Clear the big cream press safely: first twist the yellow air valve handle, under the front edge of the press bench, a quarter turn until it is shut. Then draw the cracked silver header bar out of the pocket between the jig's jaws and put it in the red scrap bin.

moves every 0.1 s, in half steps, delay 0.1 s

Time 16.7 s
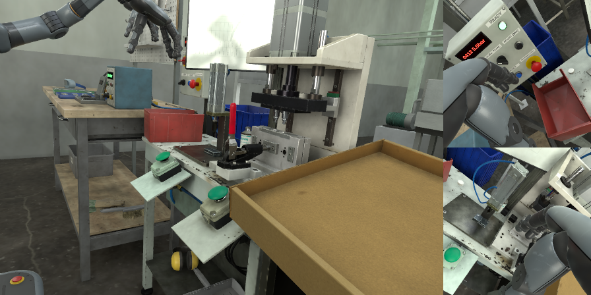C512 R449482470501600500585499553096t517487622i529606624m506607625r482607621e377450383 L415463578500600501415500447096t517513622i529394623m506393625r482393621e320457591

hold
Rm500498500
Rm500481499r501490501
Rm500456486r504458495
Ri500499500m500444464r505437468
Rm500457457r504447448
Rm500480468r501475453
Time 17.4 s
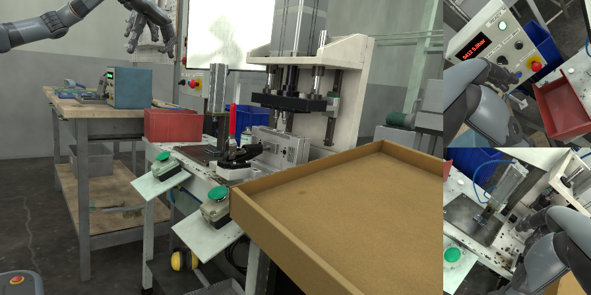C512 R449482470501600500585499553081t517487622i529606624m506563611r486565615e377450383 L415463578500600501415500447096t517513622i529394623m506393625r482393621e320457591

hold
Rm500498494
Rm500500495r500500497
R500506500 L500506500
R500518500e500518500 L500518500e500518500
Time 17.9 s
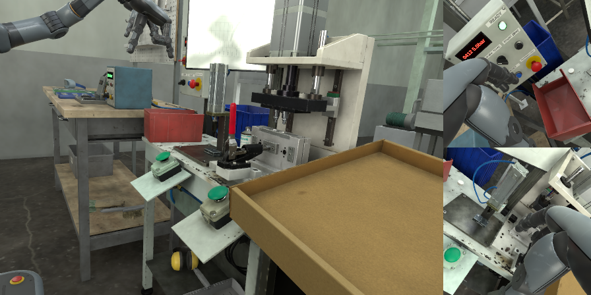C512 R449482470501600500585499553071t517487622i529605624m506543576r487540567e377450383 L415463578500600501415500447096t517513622i529394623m506393625r482393621e320457591

R500534500e500536500 L500536500e500536500
R500548500e497542499 L500548500e498546501
R500550500e496538500 L500550500e497546504
R500544500e497538499 L498544501e498542501
R498534501e502542499 L498534501e501538497
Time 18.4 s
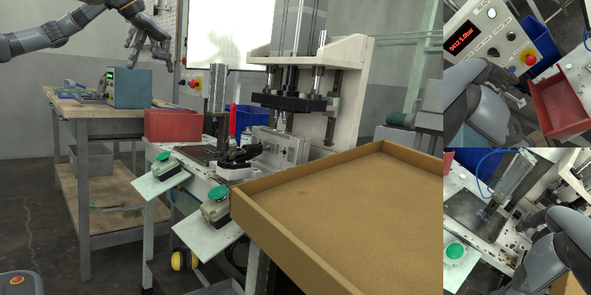C512 R450493470501600500585499553071t517487622i529605624m506544575r487540567e376458383 L415474578500600501415500447096t517513622i529394623m506393625r482393621e320466592

R499522498e504540500 L500518500e505528496
R499508498e504520500
Re502504499
hold
hold
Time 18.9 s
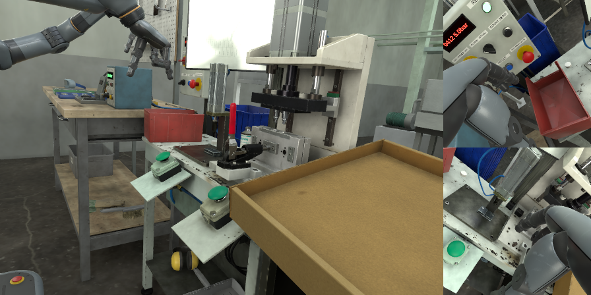C512 R449497470500600500585499553071t517487622i529605624m506544575r487540567e377465383 L415478578500600501415500447096t517513622i529394623m506393625r482393621e321472591

R501500502
L500502500
Re507512496
Re512518496
R498504505t500503501i499492501e513522496 L497498504
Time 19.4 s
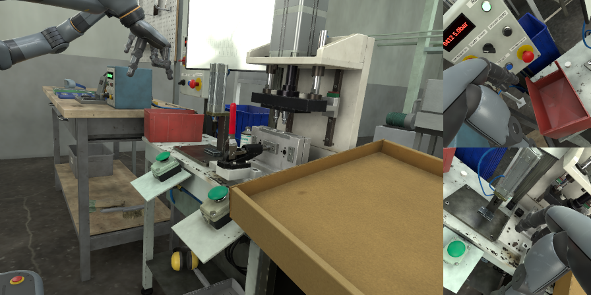C512 R449497470500600501585499553071t517487622i529605624m506544575r487540567e378466383 L415478578500600501415500447096t517513622i529394623m506393625r482393621e320472591

R496526524503500496500t500508502i499486502e523530497 L490490516
R493548544504500494500t500512502i499484501 L480482532
R488566562505500493500t500510501i499487500 L473472545
R486578571507500492500t500511500i499489500 L469468551
R486580576508500489500t500510500i499488500 L466464553
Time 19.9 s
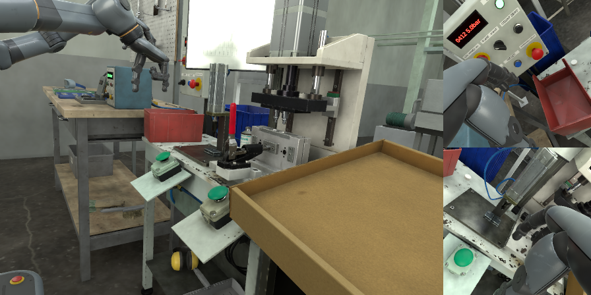C512 R448508481505600504585494553049t517499624i527586625m506544575r487540567e387479383 L410473586500600501415500447096t517513622i529394623m506393625r482393621e317471593

R486578576508500489500t500510500i499488500 L467466550
R483580575508498489500t500510500i499490500 L472472543
R484580572508498489500t500509500 L478478533
R484580572510500488500t500508500 L488488517
R484580572512500488500t500508500
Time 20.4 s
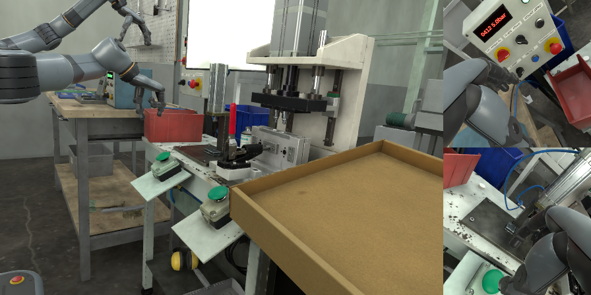C512 R444530502514598511583482552027t517514624i526572625m506544575r487540567e402502393 L403466597500600501415500447096t517513622i529394623m506393625r482393621e311469594

R481582570514500484500t500501499i500495499
R477584567515500481500t501512498i499485496m500500498r500501498
R471582563520500477500t500503500i500501500m500500501r500501500
R467580561523500473500t500509499i500496499m500500499r500500499
R466576553523500471500t499498501i501509502m500500501r500500501e469586527
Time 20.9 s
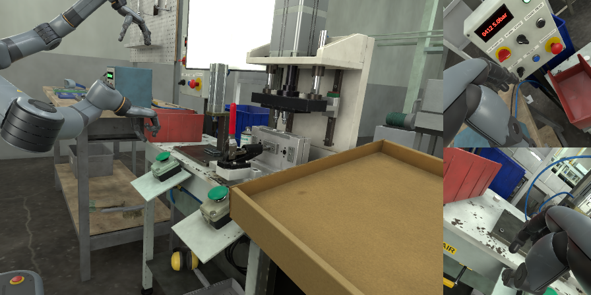C512 R438553521530592525579461548014t517524623i525565624m506544574r487541566e404527405 L403466597500600501415500447096t517513622i529394623m506393625r482393621e311469594

R467572545525500470500e462576523
R466566539527498469500r500500501e457572521
R465564537526498467500t500498500e458564523
R469568533524500468500e462556527
R474574528525500470500e467546532
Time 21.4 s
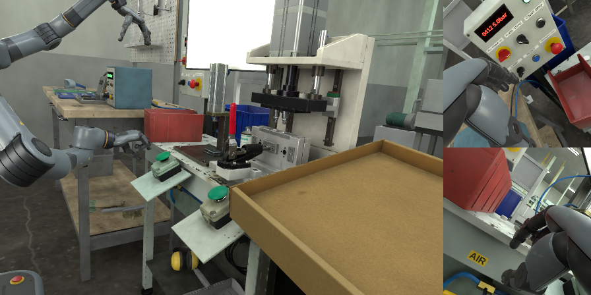C512 R429572534554572544563431536019t517522624i526571625m506544575r487540566e394548413 L403466597500600501415500447096t517513622i529394623m506393625r482393621e311469594

R481582520525500470500e475538535
R488584512523498471500e481530543
R493576508521498474500e485524543
R497560504517498480500
R499534503
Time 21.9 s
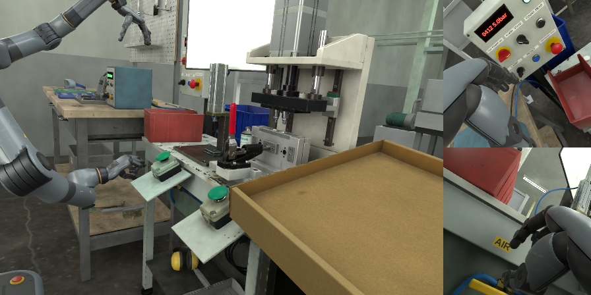C512 R426592538569544557542411519019t517522624i526571625m506544575r487540567e387558423 L403466597500600501415500447096t517513622i529394623m506393625r482393621e311469594

R500510500504500498500
R502500499500500500500
hold
R504504503502500499500t500502500i500499500
R519528515506500490500t500501500
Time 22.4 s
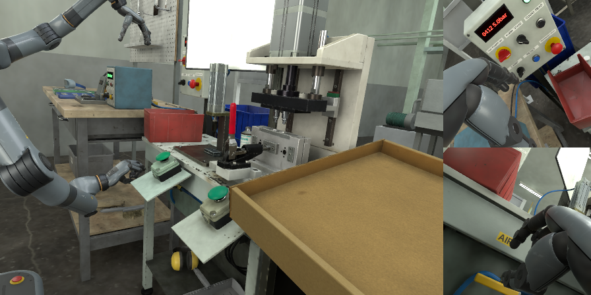C512 R426595539570541558539410517019t517522624i526571625m506544575r487540567e387559427 L403466597500600501415500447096t517513622i529394623m506393625r482393621e311469594

R533548531509500482500t500504500i500497500
R541554538511500481500t500505499i499495499
R541548538511500486500t501515496i499486496m500500498r500500498
R538530532505500491500t500503499i499496499m500501500r500499500
R532516524t501509498i500492498m500500498r500500498
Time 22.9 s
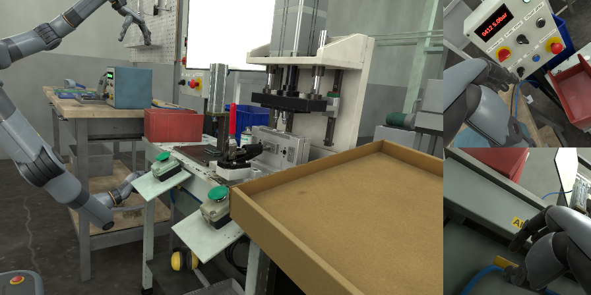C512 R435606548574525562526404508005t517531622i525561623m506544574r487540566e383562447 L403466597500600501415500447096t517513622i529394623m506393625r482393621e311469594

R519510511497502499500t499495502i500505502m500500501r500500501
R508506503494502496500t500494502i500501502
R502512499482500491500t500503500i500497500r500500501
R501518497472500485500t502520494i498481493m500500497r500500498
R501522497469500482500t504533487i498469485r500500497
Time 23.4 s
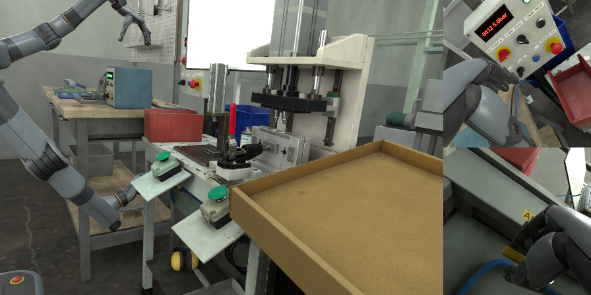C512 R438608550576526559520403517007t517530623i525564625m506544574r487540566e381560456 L403466597500600501415500447096t517513622i529394623m506393625r482393621e311469594

R500528496468500480500r500500497
R498530492466500481500t502519491i497467483m500500497r500500497
R497530490466500481500m500500497r500500497
R498528487465500479500t502517492m500500497r500500497
R500528487465498479500i497469485m500500497r500500497
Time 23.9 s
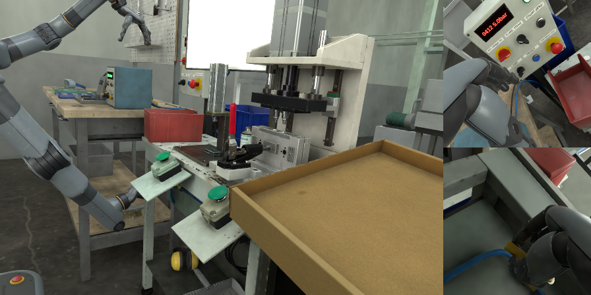C512 R440613549582527551503410543000t517542620i525564624m506544569r487540561e384559455 L403466597500600501415500447096t517513622i529394623m506393625r482393621e311469594

R501526484466498481500t502516493i497470486m500500497
R501526484466498481500t502515493m500500497r500501497
R502526481465498479500t502514494i497471487m500500497
R504524480465500479500t502513494m500501498
R505524478465500479500i498472488m500501498r500501499
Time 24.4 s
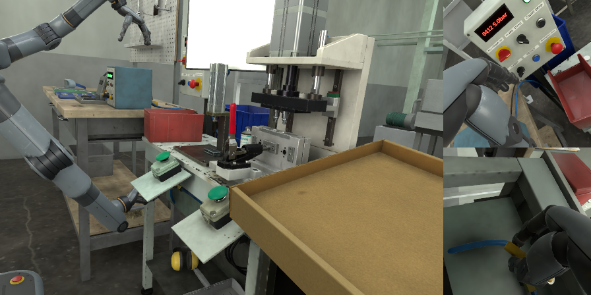C512 R441618547587526543488428568000t517542620i525564625m506544565r487541557e387558452 L403466597500600501415500447096t517513622i529394623m506393625r482393621e311469594

R505522478466498481500t502512495i498473488r500502499
R506520477466498481500
R506520475465498479500
R507518474465500479500
R508516471465500479500
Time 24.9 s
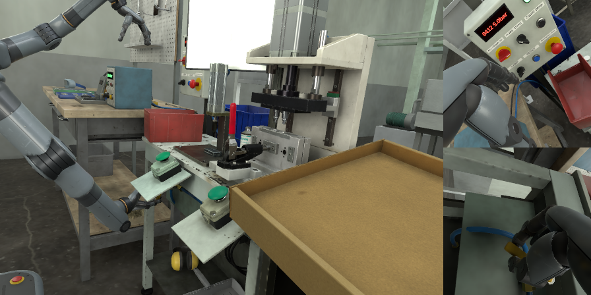C512 R443621543591521537477451584000t517542620i525564625m506545563r486543556e390556447 L403466597500600501415500447096t517513622i529394623m506393625r482393621e311469594

R510514471465500479500
R510514471466498481500
R510510471466498481500
R510508471463500480500
R510506471465500479500t502511495
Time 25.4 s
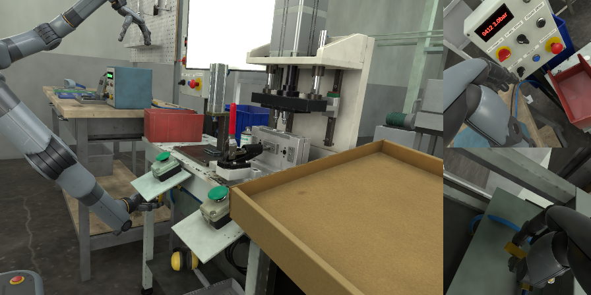C512 R447623538594513531471486595000t517542620i525564625m506545563r486543556e394554441 L403466598500600501415500447096t517513622i529394623m506393625r482393621e311469594

R509504469466500481500
R509502469466500481500
R508502471469500482500
R507502474480500487500t502513494
Rt501514494i497469487
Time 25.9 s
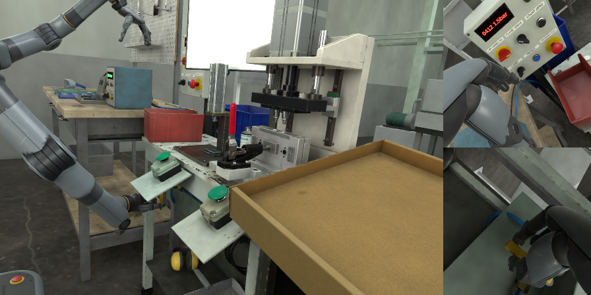C512 R449622535596505529471517594000t519544619i525566625m506545563r486543556e395553436 L403466598500600501415500447096t517513622i529394623m506393625r482393621e311469594

Rt501515493i497467485
Rt501515492i497465484
Rt501514493i497466485
hold
Rt501512494
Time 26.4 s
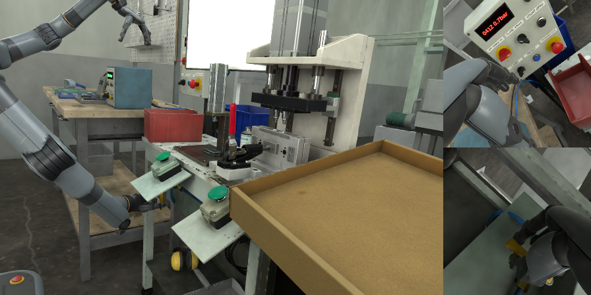C512 R449622535596504528471518594000t519546619i525567625m506545563r486543556e395553436 L403466598500600501415500447096t517513622i529394623m506393625r482393621e311469594

Ri497467486
hold
hold
Rt501511495i497468487
hold
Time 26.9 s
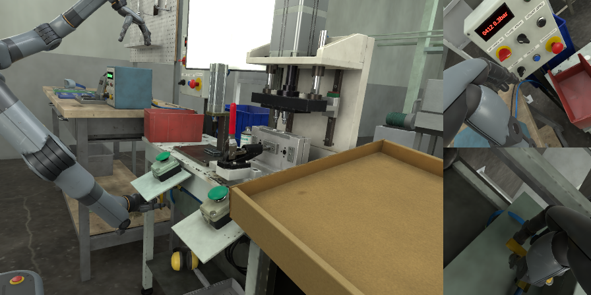C512 R449622535596504528471518594000t519546619i525567625m506545563r486543556e395553436 L403466598500600501415500447096t517513622i529394623m506393625r482393621e311469594

hold
Rt501510495i498469487
Rt501509496
Ri498470488
hold
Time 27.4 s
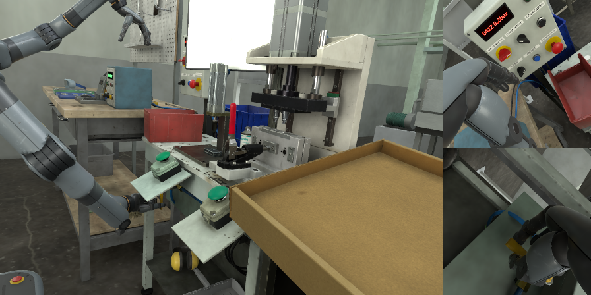C512 R449622535596504528471518594000t519546619i525567625m506545563r486543556e395553436 L403466598500600501415500447096t517513622i529394623m506393625r482393621e311469594

Rt500508496
hold
hold
Rt501509496
R503506479496500502500t501508497i498475491
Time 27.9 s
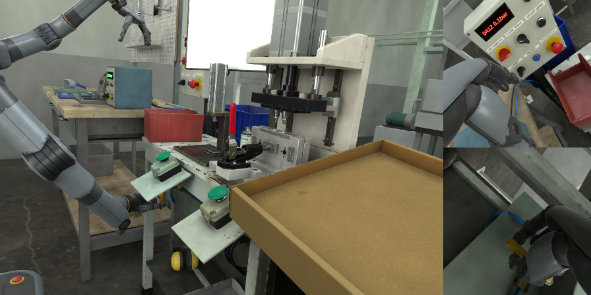C512 R449622535596504528471518594000t519546619i525567625m506545563r486543556e395553436 L403466598500600501415500447096t517513622i529394623m506393625r482393621e311469594

R501506484505500506500t500503499i499490498
R497508490515500513500t500499500i500499500
R494508496521500516500t500498500i500501500
R490506503523500515500t500497500
R487504511523498515500t500497500i500500499
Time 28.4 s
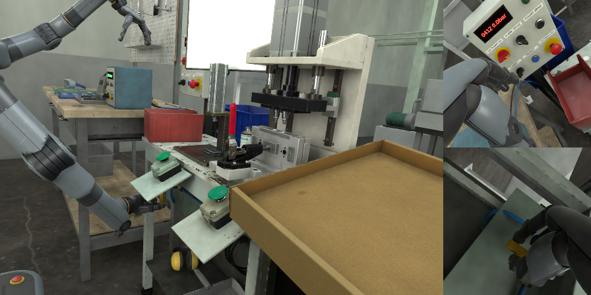C512 R449623534595509528471503596000t519544619i526572626m506545563r486543556e395553437 L403466597500600501415500447096t517513622i529394623m506393625r482393621e312469594

R483500515524498517500t500493501i500502499m500500501r500499501
R465492506517500512500t499485503m500499505r500499505
R441482493510500506500t499486503i500499500m500498507r500497506
R437450493516506510500t499482502i500503500m500499508r500498507
R446416500525510514500t500483501i501508500m500500506r500499505 L501498497
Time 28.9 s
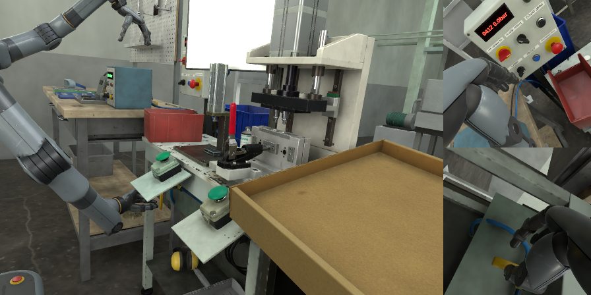C512 R439621535594515530472484595014t517527623i526572625m506543569r487541561e393555435 L403466598500600501415500447096t517513622i529394623m506393625r482393621e311469594

R458398505529512517500t500485501i501512500m500501504r500500504e497496453
R468394507529514519500i501508500m500500503e495496462
R478392504528516520500m500500502e492500466
R487392500527518523500r500500501e491500469
R500392491525518523500
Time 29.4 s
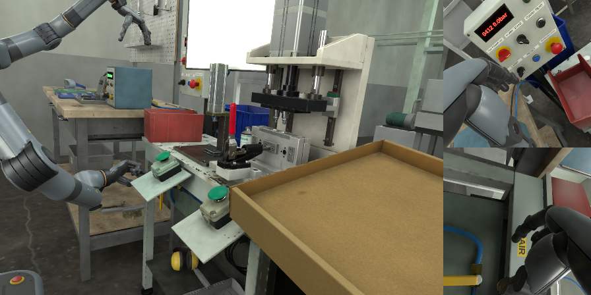C512 R429593536594526523490456589037t517510624i527583625m506544575r487540566e392554422 L403466597500600501415500447096t517513622i529394623m506393625r482393621e311469594

R513392485523518524500
R523396480518518527500
R532398475517518530500e506486479
R541400471517518530500e514480482
R547402468516518528500
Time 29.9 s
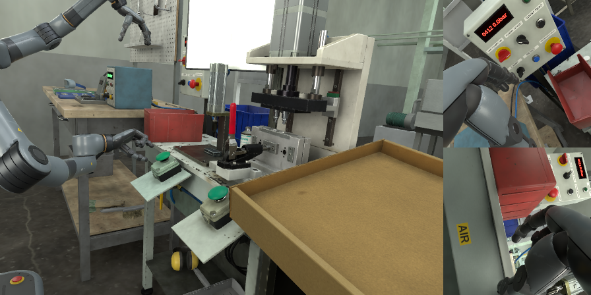C512 R434568531588544515515442580037t517510624i527583625m506544575r487540567e391552415 L403466597500600501415500447096t517513622i529394623m506393625r482393621e311469594

R555410462516516528500
R561418457517516525500
R569430450517516521500
R578444446517516516500e514470473
R584458441517514512500e508470467
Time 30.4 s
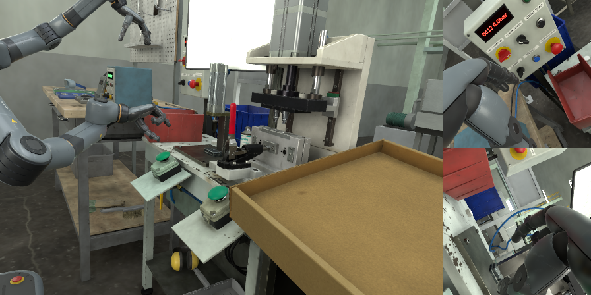C512 R451544519576564511544437564037t517510624i527583625m506544575r487540567e394546410 L403466597500600501415500447096t517513622i529394623m506393625r482393621e311469594

R588470439517512507500e499476467
R590484438515510504500e493484468
R590490438516510501500e491488473
R591494435515510499500e490494480
R591494435515510499500e491498487
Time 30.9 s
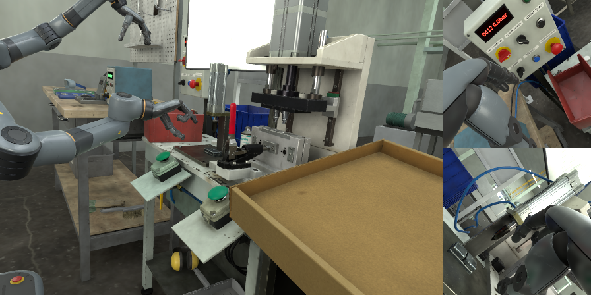C512 R476538502573567514553431549037t517510624i527583625m506544575r487540567e394540401 L403466597500600501415500447096t517513622i529394623m506393625r482393621e311469594

R591498435515510499500e495502494
R589496436516510497500e496506500
R584494434517506489500
R579494434517504480500
R578498446514502480500
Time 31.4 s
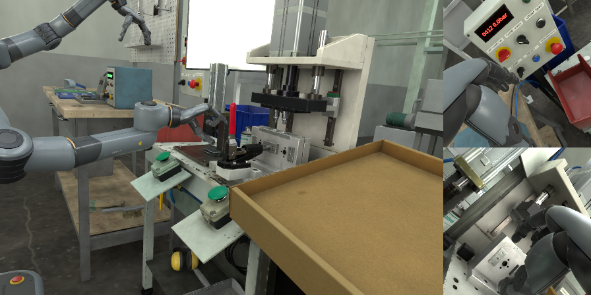C512 R500536484578560518553422534037t517510624i527583625m506544575r487540567e392542400 L403466597500600501415500447096t517513622i529394623m506393625r482393621e311469594

R577502467512500483500
R572504492
R560506508
R536500509
R511498504
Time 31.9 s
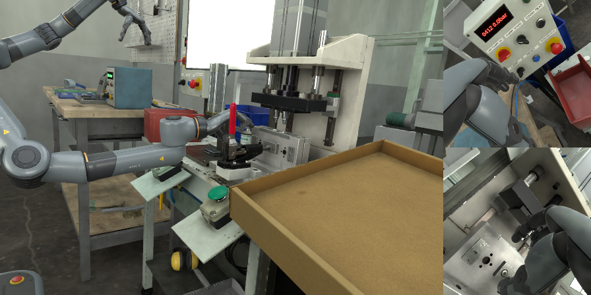C512 R519537479583552522545415529037t517510624i527583625m506544575r487540567e393551418 L403466597500600501415500447096t517513622i529394623m506393625r482393621e311469594

hold
hold
hold
hold
R510502502
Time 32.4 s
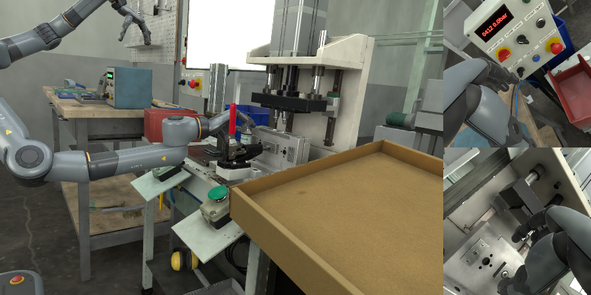C512 R519537479583551522545415528037t517510624i527583625m506544575r487540567e394552420 L403466597500600501415500447096t517513622i529394623m506393625r482393621e311469594

R521504503
R527508505
R526508507499502498500
R523506506
R519504506
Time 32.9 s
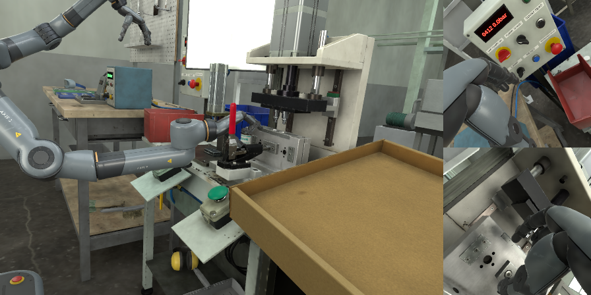C512 R525538480583551521545415528037t517510624i527583625m506544575r487540567e395552430 L403466597500600501415500447096t517513622i529394623m506393625r482393621e311469594

R513504505
R508506503
R506508504
R506508504
L503502501
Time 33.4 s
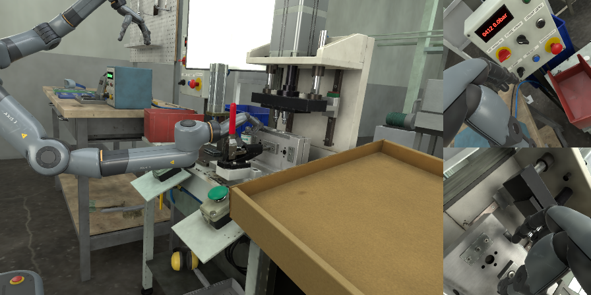C512 R527539481584550522544415528036t517510624i527581625m506544575r487540567e396552439 L403465597500600501415500447096t517513622i529394623m506393625r482393621e311469594

Ri500503500
hold
Ri501504500
R506506504
R509506505i501505500
R512508507
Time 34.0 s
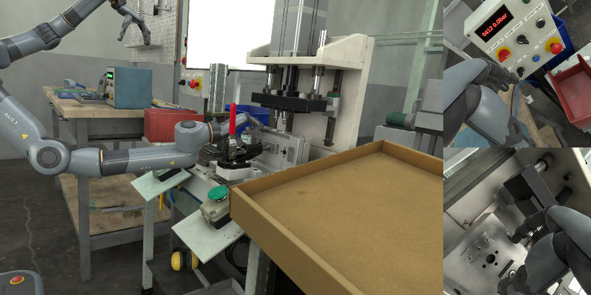C512 R528539481584550522544415528036t517510624i527581625m506544575r487540567e395553440 L403465597500600501415500447096t517513622i529394623m506393625r482393621e311469594

R513506509i501506500
R514504511i501508501
R513502509i501509501
R512504507i501512501
R511504508i502515501
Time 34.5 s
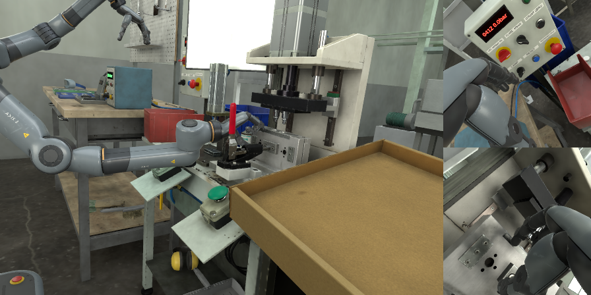C512 R528538482584550522544414528033t517510624i526576624m506544575r487540567e396552442 L402465597500600501415501447096t517513622i529394623m506393625r482393621e311469594

R511502508i502517501
R511502508499500503500i502519500
R511502508i502521500
R511500508i502523500
Ri503524499
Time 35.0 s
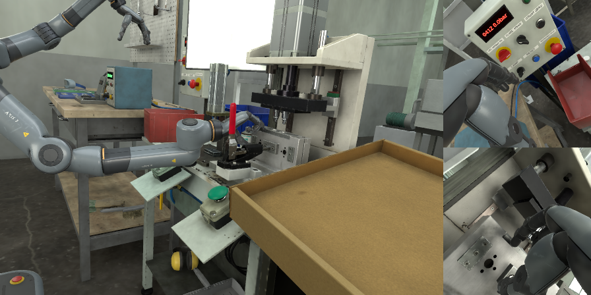C512 R528538482583550522544415528033t517510624i526574624m506544575r487540567e397551440 L402465597500600501415501447096t517513622i529394623m506393625r482393621e311469594

Ri503526499
R510500506i503528499
Ri503529498
R511498508i503530498
Ri503531497
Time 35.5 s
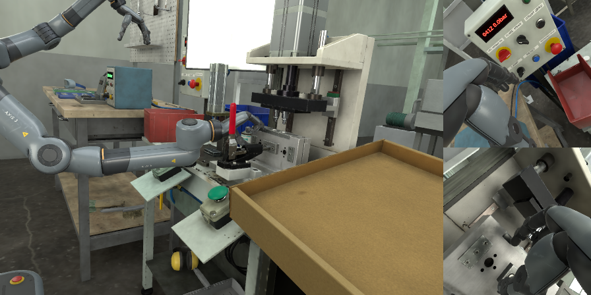C512 R528538482583551522544415528034t517510624i526576625m506544575r487540567e397551439 L402465597500600501415501447096t517513622i529394623m506393625r482393621e311469594

Ri503532497
Ri503534496
Ri504535496
Ri504536495
hold
Ri504536494
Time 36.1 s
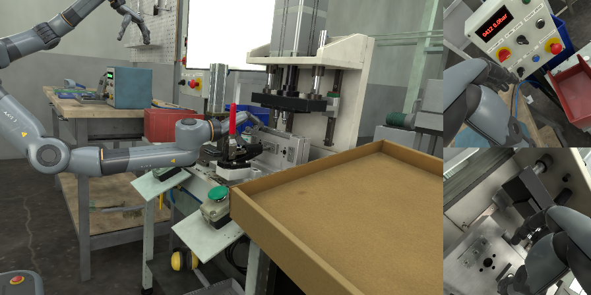C512 R528538481583550522544415528035t517510624i526578625m506544575r487540567e396552438 L402465597500600501415501447096t517513622i529394623m506393625r482393621e311469594

Ri504535493
Ri504534493
Ri499492501
Ri498474506
R496494488i497473505
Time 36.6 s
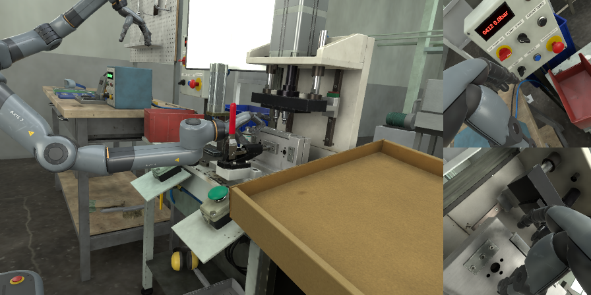C512 R530538485583551522544415529051t517510624i530611620m506544575r487540567e398550441 L403466598500600501416500446096t517513622i529394623m506393625r482393621e311469594

L501496493
R500500496
R500502500i500495500
R501502502i500494500
R501502502i500493500 L499500498
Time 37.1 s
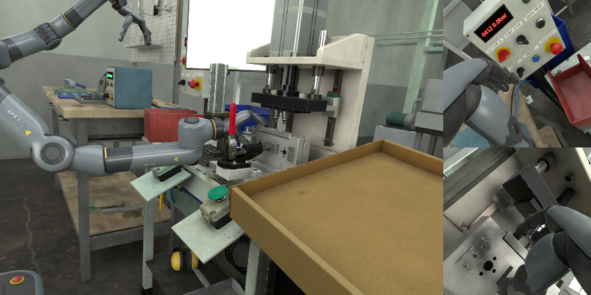C512 R530537482583551522545415528039t517510624i527587625m506544575r487540567e398550439 L403466597500600501415500447096t517513622i529394623m506393625r482393621e311469594

R501502502i499493500 L499500498
R500504504i499493500
Ri499492500
R500500500
R500494500i499491500
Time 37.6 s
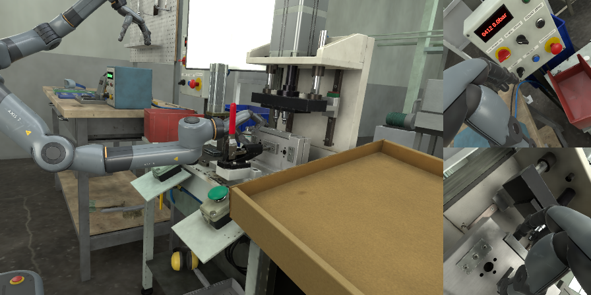C512 R530537483583551522545415528038t517510624i527586625m506544575r487540567e398550440 L403466597500600501415500447096t517513622i529394623m506393625r482393621e311469594

R500488500
R501488502
R503488501
R504490503i500499500
R504494503i500503500
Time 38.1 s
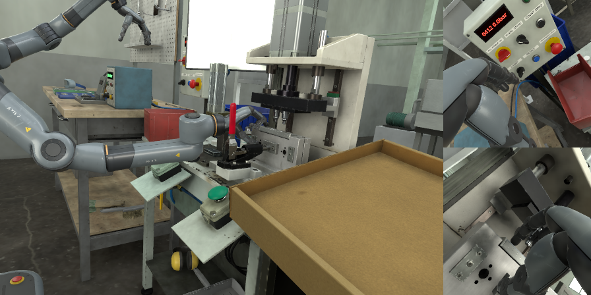C512 R530534483583551522545415528034t517510624i526577625m506544575r487540567e399548436 L403466597500600501415500447096t517513622i529394623m506393625r482393621e311469594

R502498504i501505500
hold
Ri500503500
hold
R503498501
R508500503
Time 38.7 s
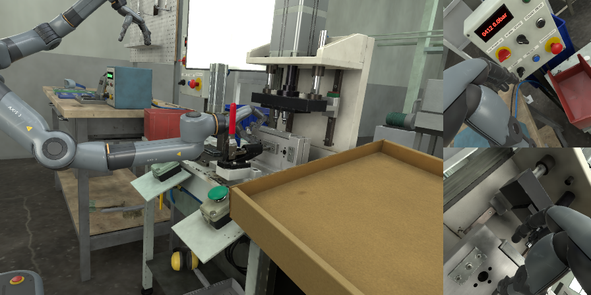C512 R531534484583551522545415528037t517510624i527582625m506544575r487540567e400548436 L403466597500600501415500447096t517513622i529394623m506393625r482393621e311469594

R512506507
R515512508
R512516507
R507518505e495496545
R503516501
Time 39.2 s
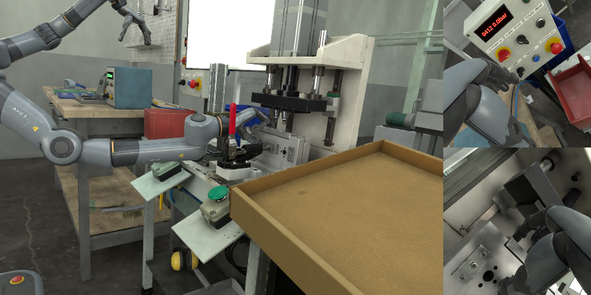C512 R534536485583551522545415528037t517510624i527583625m506544575r487540567e400546445 L403466597500600501415500447096t517513622i529394623m506393625r482393621e311469594

R500510500
R497504499
R496502497t500507500i499491500m500500499r500500499
R493500495t501516498i499482498m500500497r500500497
R493496495t502526495i498472495
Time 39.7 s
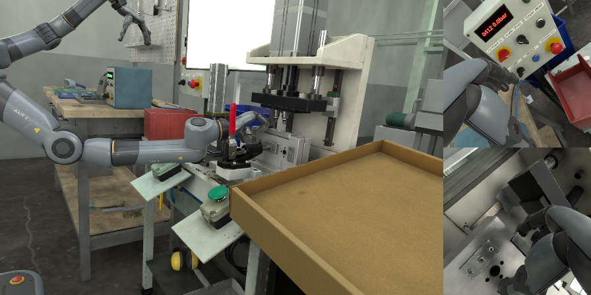C512 R533538486583551522545415528037t517511624i527585625m506544575r487540567e399547449 L403466597500600501415500447096t517513622i529394623m506393625r482393621e311469594

R494498496i498474495m500500497r500500497
R495498498t499490501i500503500m500500499r500500499
R496500497t500493502i500497500m500500503r500500503
R499500498t500500501i499491499m500500501r500500501
R500494500t501514497i499481497m500500498r500501498
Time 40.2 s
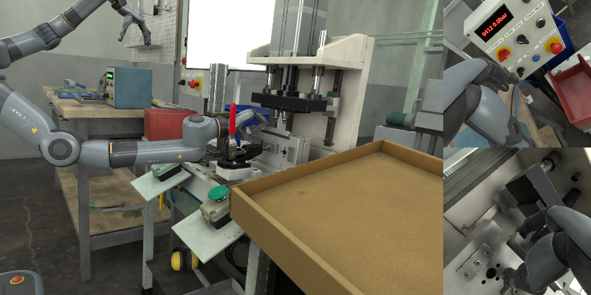C512 R532537485583551522545415528023t517522623i526579625m506544572r487540564e399548445 L403466597500600501415500447096t517513622i529394623m506393625r482393621e311469594

R500492500t502525493i498472493r500500497
R497494499t501519494i498475493m500500497r500500497
R496494497t502516495i498477493m500500497r500500497
R500500500t502504499i499486496m500500497
R502500499t502508498i499481494m500500497r500500497
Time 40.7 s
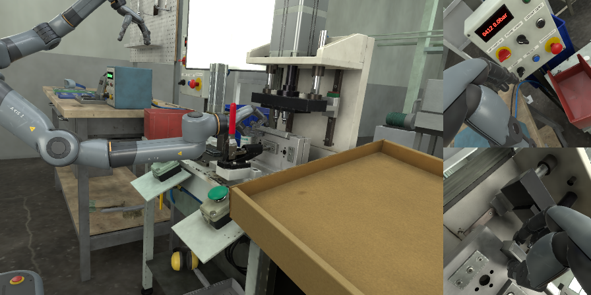C512 R532533485583551522544415528002t517538620i525567624m506544569r487541561e400547441 L403465597500600501415500447096t517513622i529394623m506393625r482393621e311469594

R499496498t502510498i499480494m500500497r500501498
R497494499t502513496m500501498
R497494499t502516495i498480493
R498492501t502518494i498478492
R498492501t503519493i498478491
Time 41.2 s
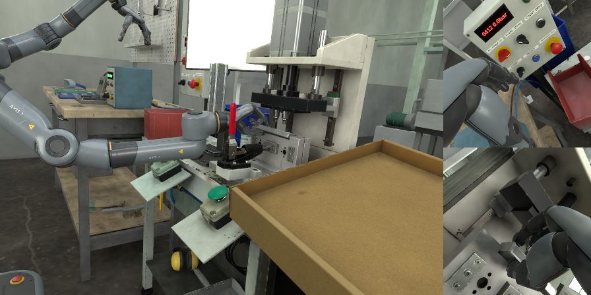C512 R532532485583551522545415528002t517536621i525564624m506544565r487542558e401546437 L403466597500600501415500447096t517513622i529394623m506393625r482393621e311469594

R498492501t504521492i498477490
R497492499t505523491i498476490
Rt505524490i498475489m500500499r500501499
Rt506521492i498477490
Rt506514496i498483494m500500498r500501498
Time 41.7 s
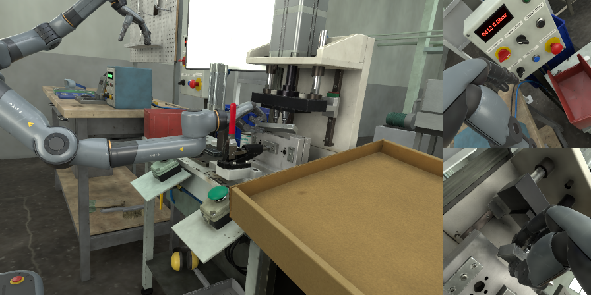C512 R531531485583551522545415528000t514538621i525562624m506545565r487542558e402545434 L403466597500600501415500447096t517513622i529394623m506393625r482393621e311469594

Rt506509498i499488496
R496496495t507509497
R480490487e501488435
R463488483t505512496
R446488489498498501500t503514495i499486495
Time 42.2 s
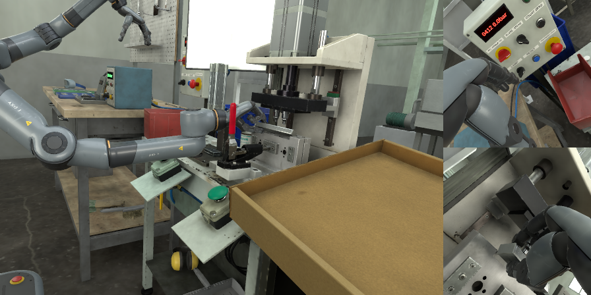C512 R530530484583551521545415528002t517535622i525562624m506545563r486543556e402544428 L403466598500600501415500447096t517513622i529394623m506393625r482393621e311469594

R432486507496496502500t503517493i499483493
R419484531493494504500t503521492i498479492
R409484547492494506500t505523490i498476489
R404484549491494509500t506525489i498474488e499450445
R401488549487494511500t508527487i498472486e503448456
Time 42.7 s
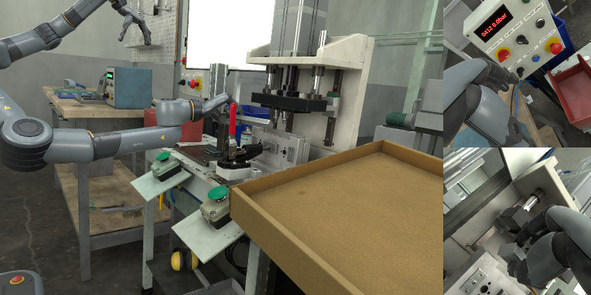C512 R510526488581554522546417533000t515537622i525562624m506545563r486543556e400536405 L403466597500600501415500447096t517513622i529394623m506393625r482393621e311469594

R400490547486496513500e506452471
R400492547487496515500t508526488e507460483
R400494547488496517500e508472494
R402492550486494516500e514476506
R406488553483492515500e521474516
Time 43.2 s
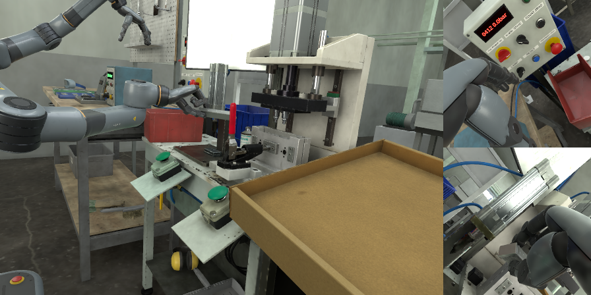C512 R483524500573566519554428544000t514538621i525562624m506545563r486543556e401525398 L403466597500600501415500447096t517513622i529394623m506393625r482393621e311469594

R411482559482488513500e527476527
R416476566480482514500
R423472569478478513500
R432468571475474512500
R440466574476472510500
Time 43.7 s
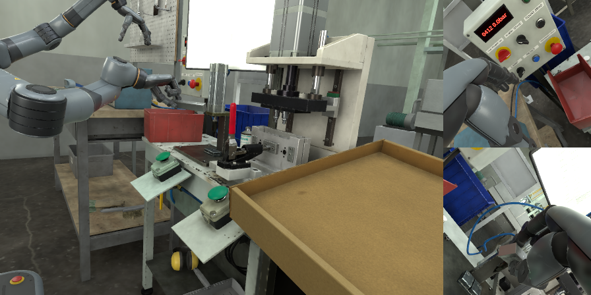C512 R461520515563577515556443560000t514538621i525562624m506545563r486543556e408519407 L403466597500600501415500447096t517513622i529394623m506393625r482393621e311469594

R448470575476472510500
R456476578476472510500t510526488e528464575
R465484584476472510500e524462580
R474494588476472510500
R482504594475474512500
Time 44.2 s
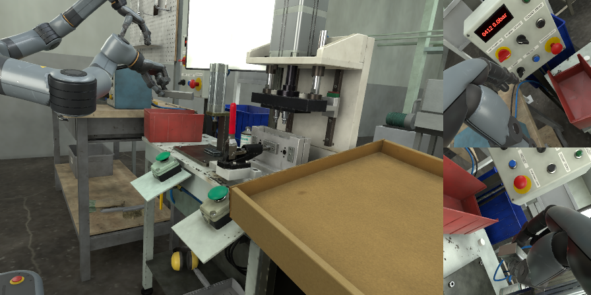C512 R445513538551586509539468586000t515538621i525562624m506545563r486543556e416510427 L403466597500600501415500447096t517513622i529394623m506393625r482393621e311469594

R489512599475474512500
R496520605474474511500
R501526606476476510500
R504528607476476510500
R506528604476476510500
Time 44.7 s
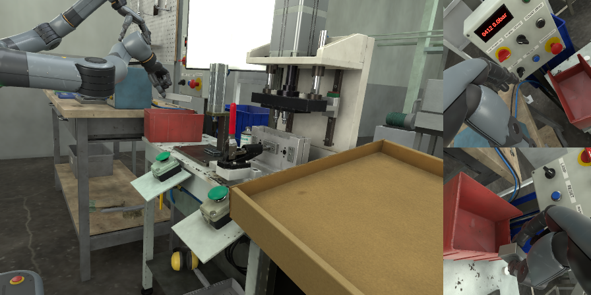C512 R442518566540592497519495598000t515538621i525562624m506545563r486543556e416502457 L403466597500600501415500447096t517513622i529394623m506393625r482393621e311469594

R505524591479480508500
R502518568487486504500
R502510532495492503500
hold
R505500497t510522490i498475488
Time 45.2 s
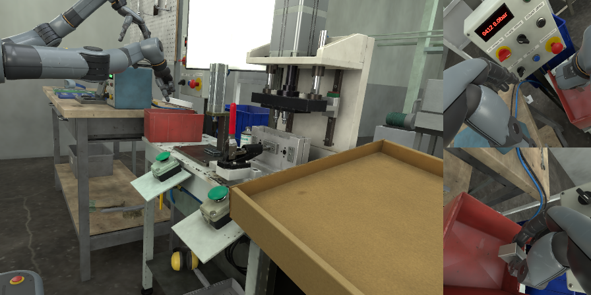C512 R442523586535593487502513599000t515538621i525562624m506545563r486543556e402494484 L403466598500600501415500447096t517513622i529394623m506393625r482393621e311469594

R504500498t509515494i498482492m500501499
R502506499t509510497i499488496
R504528498
R506554495
R508574494t503512496m500499501
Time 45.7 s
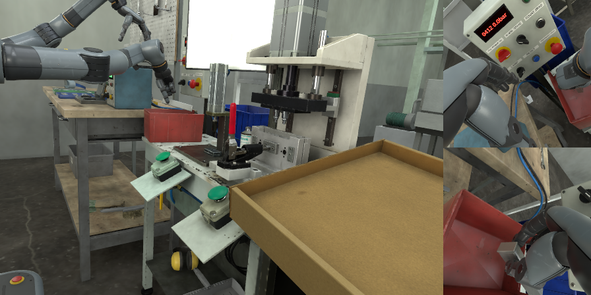C512 R443526586534593488502512599002t520535622i525563625m506546562r486543556e403496484 L403466597500600501415500447096t517513622i529394623m506393625r482393621e311469594

R505586497
R502590499e503540492
R497586499t501512496e502536490
R499576498t501513495i499487495
R499566498t501512496i499488496
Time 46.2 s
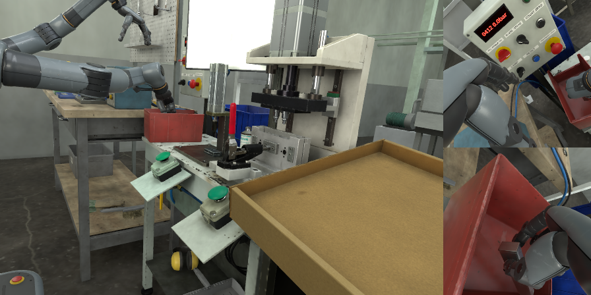C512 R444548585535593488502512599002t520535622i525563625m506545563r486543556e404507481 L403466597500600501415500447096t517513622i529394623m506393625r482393621e311469594

R499552498
R497538499t501508498i499492498
R498518501t501502499i500498499
Rt500499500i500501500
Rt500498500
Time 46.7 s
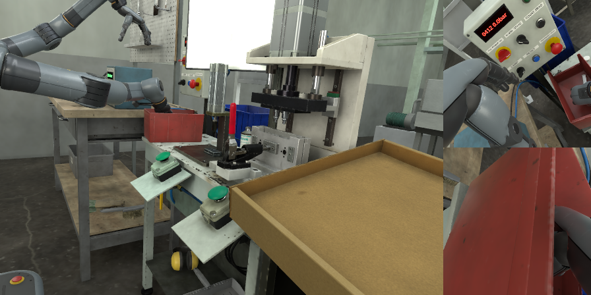C512 R443561585535593488502512599002t519535622i525563625m506545563r486543556e403513481 L403466597500600501415500447096t517513622i529394623m506393625r482393621e311469594

Rt500498500i500501500
Rt500498500i500502500
Rt500497500i500504500
Ri500503500
Rt499495501i500501500m500499504r500499503
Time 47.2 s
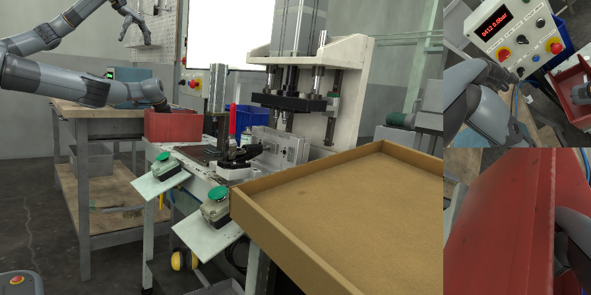C512 R443561585535593488502512599007t519532623i525566625m506545563r486543556e403513481 L403466597500600501415500447096t517513622i529394623m506393625r482393621e311469594

Rt499495501m500500506r500499505
Rt498495501m500500506r500499505
Rm500500506r500499505
Ri500501500m500500505r500499505
Rm500500504r500499505
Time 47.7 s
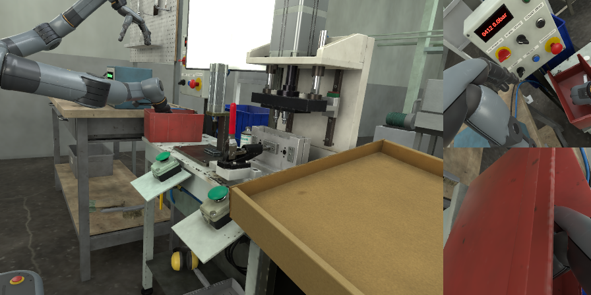C512 R443561585535593488502512599013t518526624i525567625m506544569r487542561e403513481 L403466597500600501415500447096t517513622i529394623m506393625r482393621e311469594

Rm500500503
R500494500t500499500
R500472500
R502446499
R502422499
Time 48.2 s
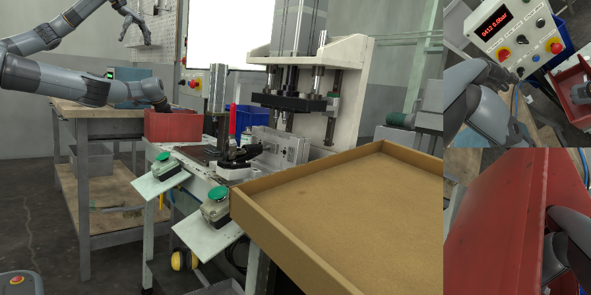C512 R444558585535593488502512599015t517525624i525568625m506544575r487541566e403512481 L403466597500600501415500447096t517513622i529394623m506393625r482393621e311469594

R498406501
R496400497
R493402490t500496500i501504500e510448493
R479412470t500494500i501506500e523460471
R465426451
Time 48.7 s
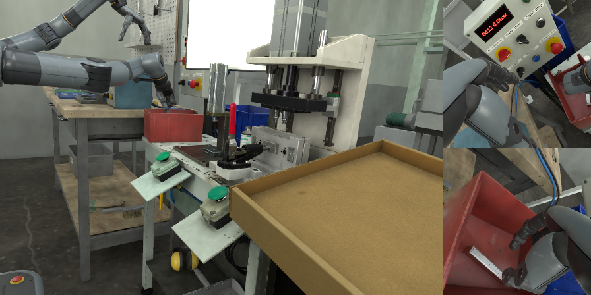C512 R443534584535593488502512599016t517524624i526569625m506544575r487541566e405500480 L403466597500600501415500447096t517513622i529394623m506393625r482393621e311469594

R454450434
R449470427
R454482438
R468488458
R483494479
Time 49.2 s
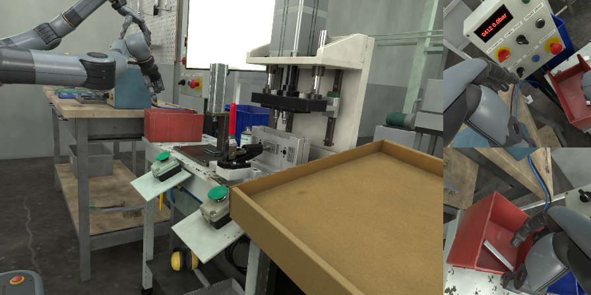C512 R431521568535593489502511599024t517519624i526574625m506544575r487541566e414499464 L403466597500600501415500447096t517513622i529394623m506393625r482393621e311469594

hold
R500502500
hold
hold
hold
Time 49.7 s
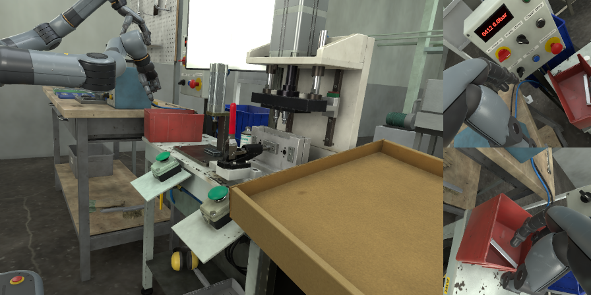C512 R429520565535593488502512599024t517519624i526574625m506544575r487541566e415499462 L403466597500600501415500447096t517513622i529394623m506393625r482393621e311469594

hold
hold
hold
hold
hold
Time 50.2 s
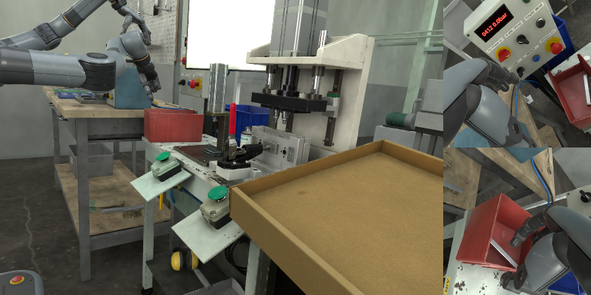C512 R429520565535593488502512599024t517519624i526574625m506544575r487541566e415499462 L403466597500600501415500447096t517513622i529394623m506393625r482393621e311469594

hold
hold
hold
hold
hold
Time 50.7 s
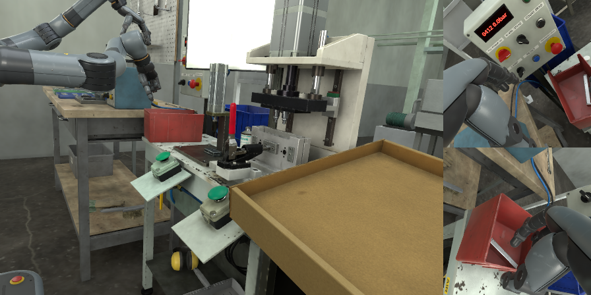C512 R429520565535593488502512599024t517519624i526574625m506544575r487541566e415499462 L403466597500600501415500447096t517513622i529394623m506393625r482393621e311469594

done
